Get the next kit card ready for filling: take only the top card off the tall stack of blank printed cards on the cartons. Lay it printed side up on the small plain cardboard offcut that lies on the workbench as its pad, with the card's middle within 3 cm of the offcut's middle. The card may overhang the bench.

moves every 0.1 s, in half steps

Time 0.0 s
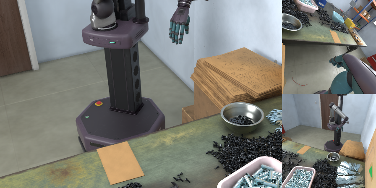C532 R534705702500600500461500408096t515488623i521606624m504606625r487607622l472604602e468606719

R499498501
Re500506486
R499500501e499516467
Re498526449
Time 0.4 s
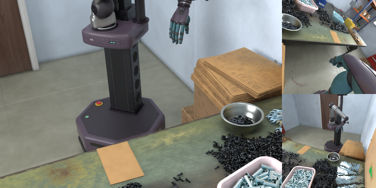C532 R534705702500600500461500408096t515488623i521606624m504606625r487607622l472604602e468607717

Re498534438
Re496540433
Re498544429
R506498506500502497500e506544441
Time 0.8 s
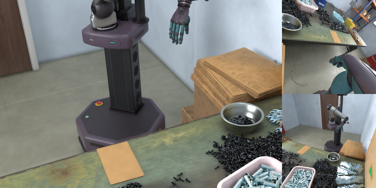C532 R534705702500600500461500408096t515488623i521606624m504606625r487607622l472604602e467613707

R520498517501508496500e522538462
R541502533503516492500
R560504550504524487500
R579510566507534482500
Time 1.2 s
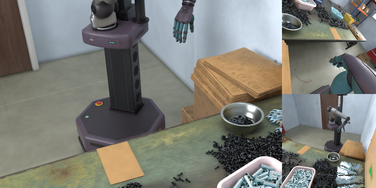C532 R541705707505600502452504412096t515488623i521606624m504606625r487607622l472604602e472619702

R595516580509546475500
R605524590512556469500
R611530599513564465500
R609538600515568463500
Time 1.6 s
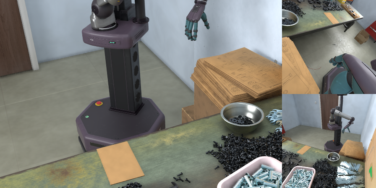C532 R559709721523597503429519432096t515488623i521606624m504606625r487607622l472604602e487626706

R609544603516572462500
R608550602516574459500
R608554599516574459500
R606560597516574456500
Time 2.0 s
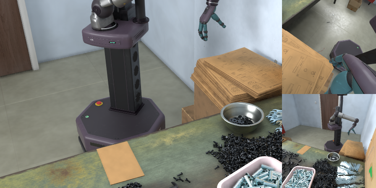C532 R579717737544590497414540468096t515488623i521606624m504606625r487607622l472604602e501637714

R605568593516576456500
R604576589515574458500
R604584583516572459500
R600592573516566462500
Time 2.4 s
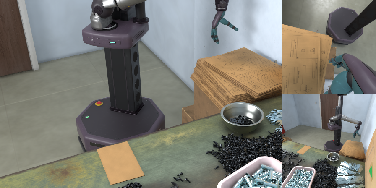C532 R597730751559579481421561508096t515488623i521606624m504606625r487607622l472604602e512648724

R594596559513560465500
R582594543510546473500
R566588528507530482500
R549574513503514489500
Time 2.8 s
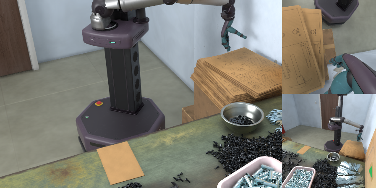C532 R611745758563572470435570530096t515488623i521606624m504606625r487607622l472604602e520662734

R535558502
R521538496
R510520496
hold
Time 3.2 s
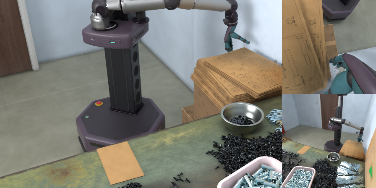C532 R615751758564571469436571531096t515488623i521606624m504606625r487607622l472604602e522670739

hold
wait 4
R496496499
hold
hold
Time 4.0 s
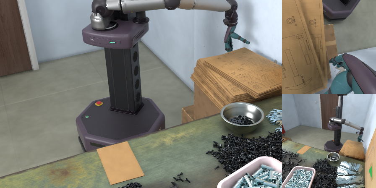C532 R614751758564571469436571530096t515488623i521606624m504606625r487607622l472604602e522670739

hold
R499506501
R499516501
R499524504
R499526504
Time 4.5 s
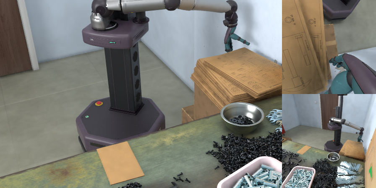C532 R615753758564571469436571530096t515488623i521606624m504606625r487607622l472604602e522672739

R497522503
R499518501
R497514500
R497512500
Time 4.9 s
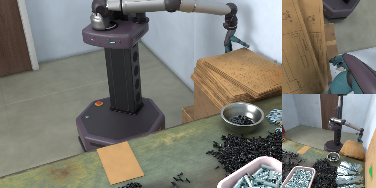C532 R615757758564571469436571530096t515488623i521606624m504606625r487607622l472604602e522674740

hold
hold
R493500499
R487498496
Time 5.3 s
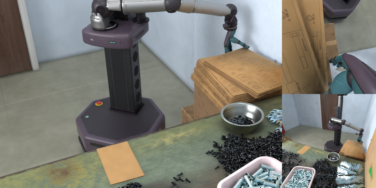C532 R614758758564571469436571530096t515488623i521606624m504606625r487607622l472604602e522675740

R476498493
R469498491
R473498493
hold
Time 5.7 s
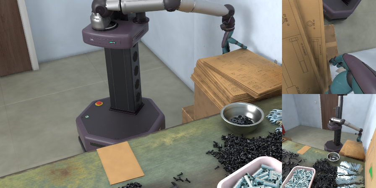C532 R611758757564570469436571530096t515487623i521606624m504606625r487607622l472604602e521671736

hold
R496500499501500501500
hold
hold
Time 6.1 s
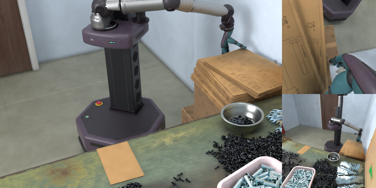C532 R610758757564571469436571531096t515487623i521606624m504606625r487607622l472604602e521671735

hold
Re501514496
Rt501501501e500524489
R499498499e499534482
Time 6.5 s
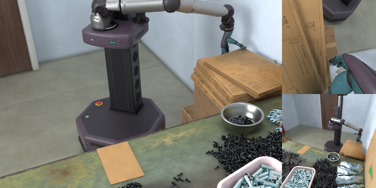C532 R610758757564571470436570531096t515487623i521606624m504606625r487607622l472604602e521672734

Re500538483
Rt500502501e499536484
R499492499
R500486500
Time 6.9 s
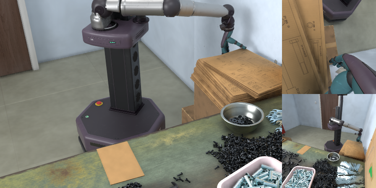C532 R610758757563571470436570531096t515488623i521606624m504606625r487607622l472604602e521677731

R508482503501500501500
R518484507501502504500
R521494510503502506500t500499500
R518502510504502507500
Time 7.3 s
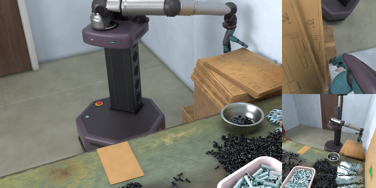C532 R613756758562573470435568532096t515488623i521606624m504606625r487607622l472604602e522678735

R511508506
R504510501
hold
R497504500
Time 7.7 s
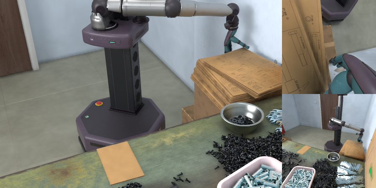C532 R614758759560574471433567533096t515488623i521606624m504606625r487607622l472604602e522681739

R493500499
R486500497
R476498493
R468498490
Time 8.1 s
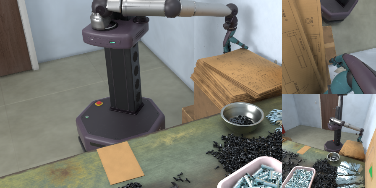C532 R612758758560574471434567533096t515488623i521606624m504606625r487607622l472604602e522680737

R472498491500502500500
hold
R492498497
hold
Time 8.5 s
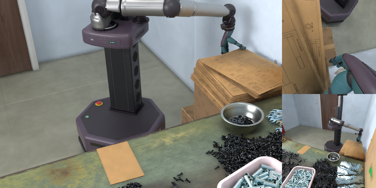C532 R609758758560574470434567533096t515488623i521606624m504606625r487607622l472604602e521678732

hold
R497498500
R494498500
R486498497
R475498491
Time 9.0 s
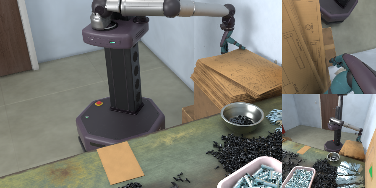C532 R608758757560574470434567534096t515488623i521606624m504606625r487607622l472604602e521678731

R458498488
R445498484
R434498481
R432498479
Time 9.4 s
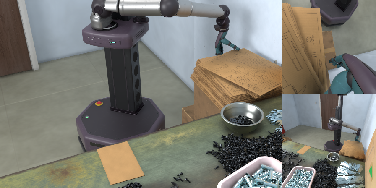C532 R600758755560574470434567533096t515488623i521606624m504606625r487607622l472604602e518674723

R437498481
R448496487e479486456
R463486491e485488470
R470478495t500502501i500498501m500498500r500498500l500499501
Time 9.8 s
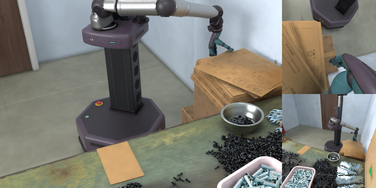C532 R592757753560574470434567533096t515488623i521606624m504606625r487607622l472604602e514670714

R459478495500498500500
R436484495t500503501i500499500m500499500r500496500l500497502
R417488489499496501500t500515503i500493502m500495500
R407488485499494501500t500505501i500495501r500495500l500498501
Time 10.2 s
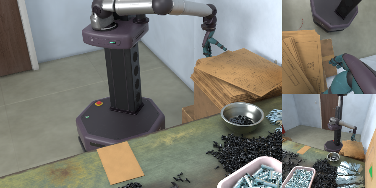C532 R582754752561574471433567532088t515498626i521600626m504602625r488602622l472601604e510666709

R404486479500492500500i500496500m500495500l500497501
R407486474500490500500t500504500i500497500m500498500r500495500l500496502
R413486468500490500500t500499499i500500499m500498500r500498500
R420488464501490501500t500502499i500496500m500495500r500495500l500498501
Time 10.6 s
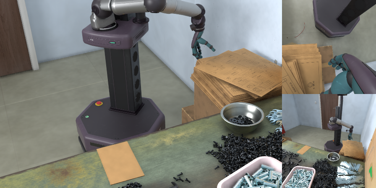C532 R567752748562574474432567528084t515498625i521597626m504598625r488597622l472596607e502659700

R425490458500488500500t500501499m500495500
R433494454499488499500t500504500i500495500m500495500r500495500l500496502
R440498450496488490500t500505500i500496500m500495500r500496500
R448502447495488483500t500505500i500496500m500495500r500495500l500496501
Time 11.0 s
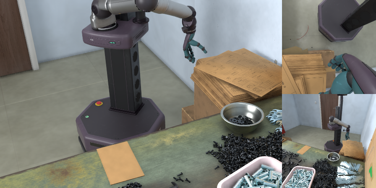C532 R556751740566572478432570523073t515503624i521591626m504591625r488591622l472592608e492654692

R454504444492486474500t500504500i500496500m500495500r500496500l500497501e437478455
R461504443490486470500t500508500i500496500m500498500r500495500l500496501
R465504442492486466500t500502500i500499500m500498500r500498500
R474504442492486463500t500504500i500496500m500495500r500495500l500495500
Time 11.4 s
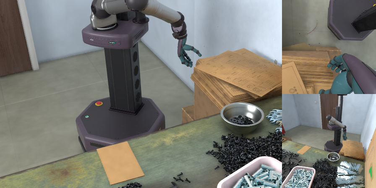C532 R551752731579558480444581514063t515509624i521587626m504587625r488586622l472587610e482651685

R478504440492488460500t500504500i500496500r500495500
R486504440492488457500i500496500m500495500r500495500l500496500
R492504441492488457500t500504500i500496500m500495500r500495500l500497500
R498504443492488457500t500504500i500495500m500495500r500495500l500495500
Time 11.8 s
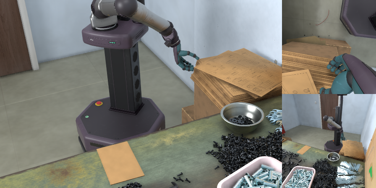C532 R549752721591537483463593507052t515513624i521581626m504580625r488579622l472581609e470653677

R503500443492488457500t500504500i500495500m500495500r500495500
R508500445495490458500t500504500i500495500m500495500r500495500l500496500
R513498445495490460500t500504500i500495500m500495500r500496500l500496500
R519496448495492463500t500504500i500495500m500495500r500495500l500495500
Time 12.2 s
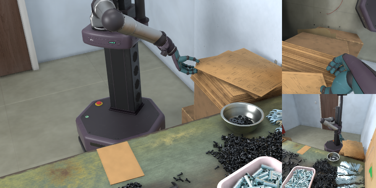C532 R551751712598515488485599502041t515518624i521575626m504574625r488573622l472576609e455666669

R523496452495494469500t500504500i500494500m500495500l500496500
R524496456497498475500t500504500i500494500m500495500r500496500l500495500
R523494463497500483500t500505500m500496500
R519494473499500490500t500505500
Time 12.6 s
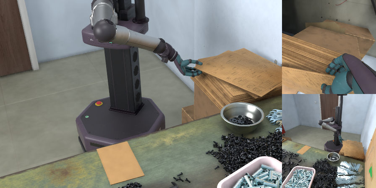C532 R555750705599501489499600500029t515524625i521568626m504568625r488569622l472570609e445677666

R513496485t500509498i500494499m500497499
Rt500502500i500499500m499500500
R501498499i500501500m500501500
hold
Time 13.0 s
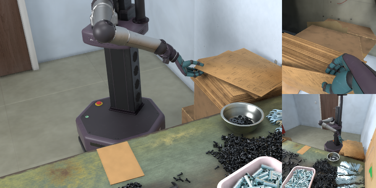C532 R556750703599500490500600500026t515527624i521567625m504568625r488569622l472570609e445678666

Rt500499500
hold
hold
R500500503
R500500506
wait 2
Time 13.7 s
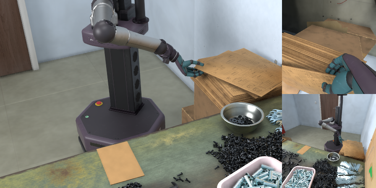C532 R556750704599500490500600500026t515526624i521567625m504568625r488569622l472570609e445678666

hold
Rt500503500i500496500m500497500r500496500l500496500
Rt500505500i500495500m500495500r500495500l500495500
Ri500495500r500495500l501494500
Rt500504500i500495500m500495500r500495500l501494500
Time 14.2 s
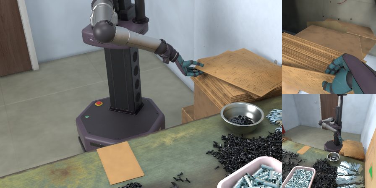C532 R556750704599500490500600500018t515530624i521563625m504564625r488564622l472565609e445678666

Rt500504500i500495500m500495500r500495500l500494500
Rt500504500i500495500m500495500r500495500l500495500
Rt500504500i500494500m500495500r500495500l500494500
Rt500504500i500494500m500495500r500495500l500494500
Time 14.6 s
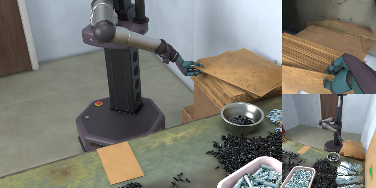C532 R556750704599500490500600500007t515535624i521556626m504558625r488557622l472557610e445678666

Rt500504500i500494500m500495500r500495500
Rt500504500m500495500r500495500
Rt500501500m500498500r500495500l500498500
Rt501513495i499491496m500498498r500494500l500496500
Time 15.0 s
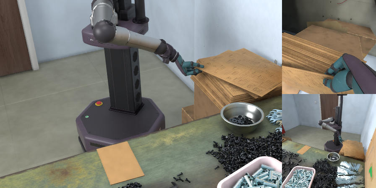C532 R556750704599500490500600500001t515537625i521552626m504553626r488552622l472553609e445678666

Rt503529487i499484493m500494496r500496498
Rt506540476i498478488m500491494r501493497
Rt505539477i496479489m501492495
R500488500499500499500t504539477i494479489m501492496r501493497
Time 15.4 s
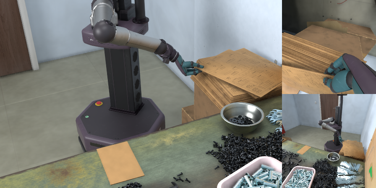C532 R556750704599500490500600500000t516540624i522551626m504551624r487550622l472550610e445678666

R500474500497500497500i496477488l502497499
R500462497492500494500i497476488m500491496r502493497l501498499
R500454494485502490500
R500452486476504484500
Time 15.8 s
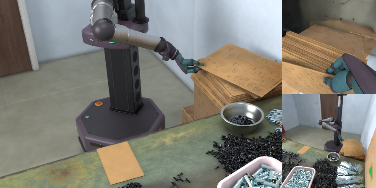C532 R556745703599497489502600496000t516540623i521553626m503551624r488548622l473547609e444675666

R500448477472508480500t504537479i497474487
R496446465475518483500e493504499
R492442452483532489500t504538478i497473486m501494497r500498499
R488446439489542494500
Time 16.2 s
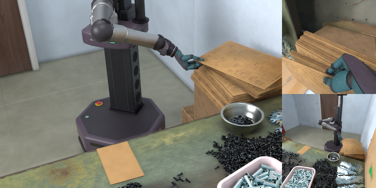C532 R556736697598487482509598482000t517540624i522552626m503550624r488546621l473547609e443676666

R485454433494548497500
R478466432499548499500
R474474430499550499500
R470482429500550500500
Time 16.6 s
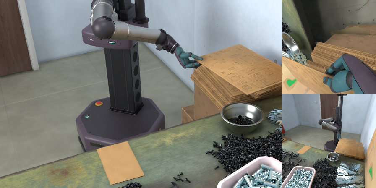C532 R552730685589486457505597478000t517540624i522552626m503550624r488547621l473547609e445674666

R467486429499550499500
R463490427499550499500
R460492427499550499500
R456494426500548500500t502538478
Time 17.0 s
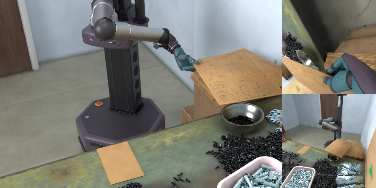C532 R546728672574486434498597477000t517540624i522552626m503550624r488547621l473547609e446675666

R453498426500548500500
R448500425499550499500
R447502426499550499500
R446504424499550499500
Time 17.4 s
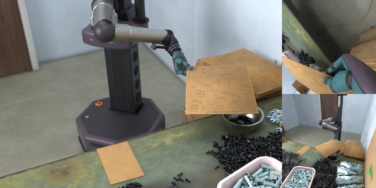C532 R537728658553486416492597478000t517540624i522552626m503550624r488547621l473547609e445678666

R441504423500548500500
R439508420500550500500
R436510420500550500500
R434512422499550499500
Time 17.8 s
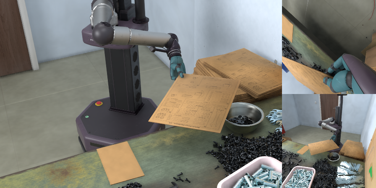C532 R526729645528486405486597482000t517540624i522552626m503550624r488547621l473547609e444680666

R433514420499548499500
R429518419499548499500
R427522417500548500500
R429526421500546500500
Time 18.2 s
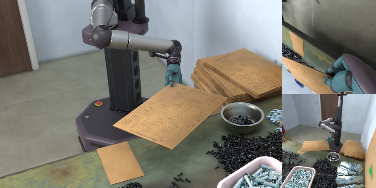C532 R513732631501486401482597486000t517540624i522552626m503550624r488547621l473547609e441684666

R433528429500542500500
R441526440500534500500t502538478m501495498
R452522451500528500500
R466514469499518501500
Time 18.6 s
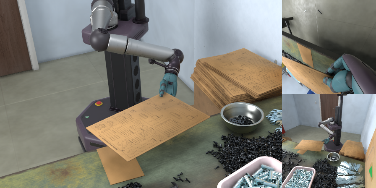C532 R503737620480486403480597491000t516540624i522552626m504550624r488547621l473547609e440687666

hold
Rt501538478i497473485
hold
hold
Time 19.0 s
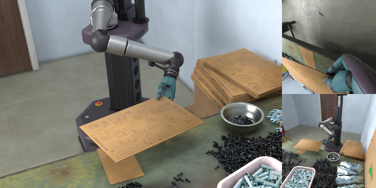C532 R500738618476486404479597491000t516539624i521552626m504550624r488547621l473547609e440688666

R489498491500506497500
R475500480500514497500
R458506466501522496500
R445516458503526494500
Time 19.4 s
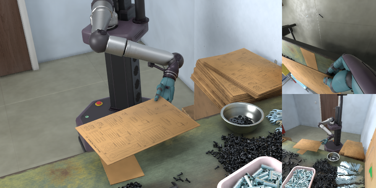C532 R497739615470487406479598493000t516540624i521552626m504550624r488547621l473547609e439689666

R441536454503526494500
R441558457503524494500
R454580467501520496500
R466588477500514497500
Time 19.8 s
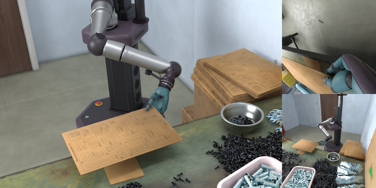C532 R487747608456490411482598498000t516540624i521552626m504550624r488547621l473547609e437694667

R480586488
R489576494
R496560499
R499544501
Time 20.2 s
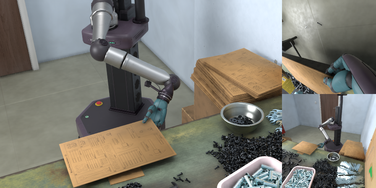C532 R484760606453490412482598498000t516540624i521552626m504550624r488547621l473547609e439701668

R499530501
R499522501
R499514501
R500512503t500530485i498479490m501497498
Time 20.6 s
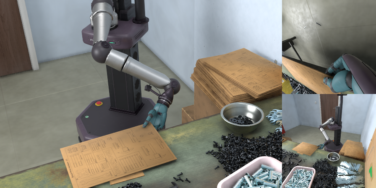C532 R484765606454490412482598498000t516540624i521552626m504550624r488547621l473547609e440704669

R500506503500500500500t500511496i499493497m500499499r500499500
Rt500499500i500501500m500501500r500501500l500501500
Rt500497500i500503500m500503500r500503500l500503500
Rt500496500i500505500m500505500r500505500l499505500
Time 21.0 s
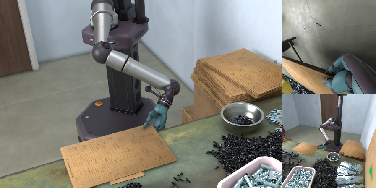C532 R484766606453490412482598498001t516537624i521554626m504552624r488549622l473549608e440704669

Rt499485499i500518499m500514500r500519500l499520501
Rt499488500i500515499m500515501r500518501l499516501
Rt499493500i500509499r500511500l501513500
Ri500501500r500505500l501507500
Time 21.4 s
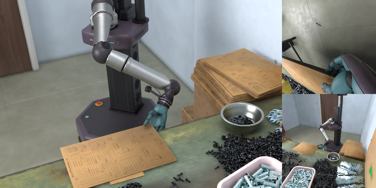C532 R484766607454490412482598498029t515524624i521569625m504567625r488567622l472567609e440704669

hold
hold
hold
R490496518501500499500
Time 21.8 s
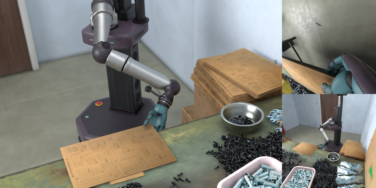C532 R484766607454490412482598498029t515525624i521569625m504568625r488569622l472571610e440704669

R480494537
R461490555
R444484563
R420476556
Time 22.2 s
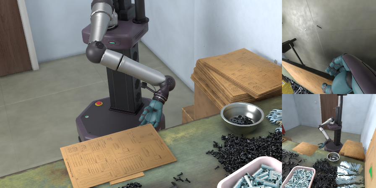C532 R478765615454491412483599499029t515525624i521569625m504568625r488569622l472571610e434703669

R399470537
R385466506
R384470479
R397476461
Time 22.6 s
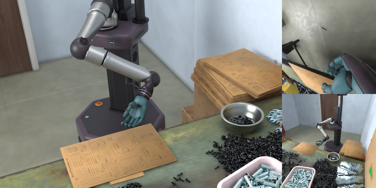C532 R460760616454491412483599499029t515525624i521569625m504568625r488569622l472571610e417698670

R413484454
R434490455
R451494464
R471496478
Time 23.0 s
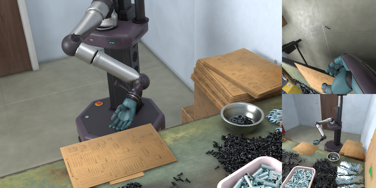C532 R449758609453491412483599499029t515525624i521569625m504568625r488569622l472571610e407694672

hold
hold
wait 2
R492498497
R487496493
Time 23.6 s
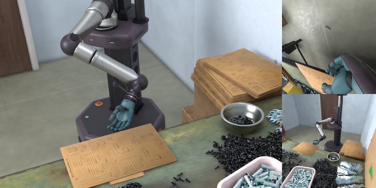C532 R448758608453491412483599499029t515525624i521569625m504568625r488569622l472571610e406693672

R482496487
R482496481
R489498477
R496498473
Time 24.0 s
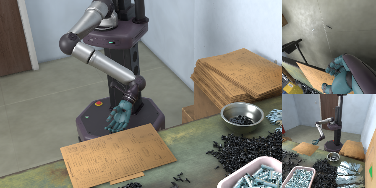C532 R445758605453491412483599499029t515525624i521569625m504568625r488569622l472571610e405693672

R503498472
R507498470
R509498472
R509498477
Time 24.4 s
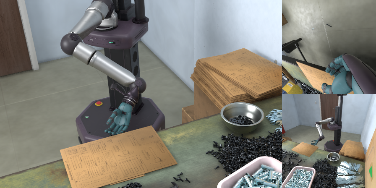C532 R446758600453491412483599499029t515525624i521569625m504568625r488569622l473571610e407693672

R506498483
R504498490
hold
R500498500
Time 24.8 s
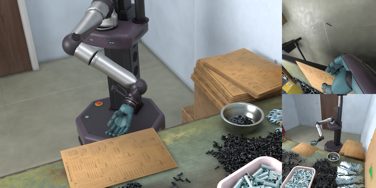C532 R447758598453491412483599499029t515525624i521569625m504568625r488569622l473571610e408693671

hold
hold
R494496517
R490496535t500499500i500501500m500501500r500501500l500501500
R485490556
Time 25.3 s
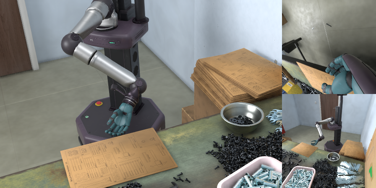C532 R446758601454491412483599499030t515524624i521569625m504569625r488570622l473572610e407693672

R484486572t500494500i500506500m500507500r500506500l500506500
R484474586t500494500i500507500r500506500l500507500
R482464593t500495500m500505500r500505500
R486452586t500494500i500506500m500506500r500506500l500506500
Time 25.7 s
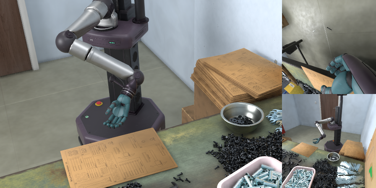C532 R444754614454491412483599499043t515518624i521576625m504576625r488576622l473579610e401690674

R489448575t500494500i500505500m500505500
R494452557t500484500i500515500m500515500r500515500l500510499
R497458542l500509499
R498472527r500509499
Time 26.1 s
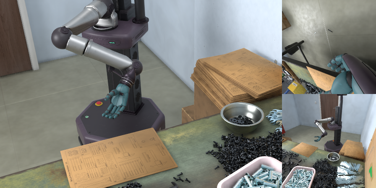C532 R443746623454491412483599499072t514503624i521591625m504591625r487591622l472591609e396686675

Rl500504499
Rl500503499
hold
hold
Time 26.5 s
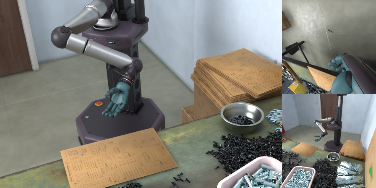C532 R443745624453491412483599499075t514501624i521592625m504592625r487592621l472594608e396685675

hold
hold
hold
hold
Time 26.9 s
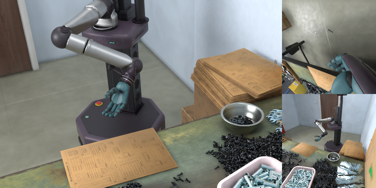C532 R443745624453491412483599499075t514501624i521592625m504592625r487592621l472594608e396685675

hold
hold
hold
hold
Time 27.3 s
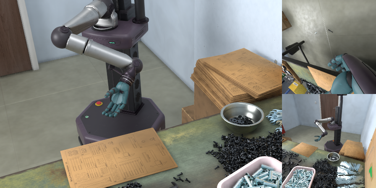C532 R443745624453491412483599499075t514501624i521592625m504592625r487592621l472594608e396685675

done
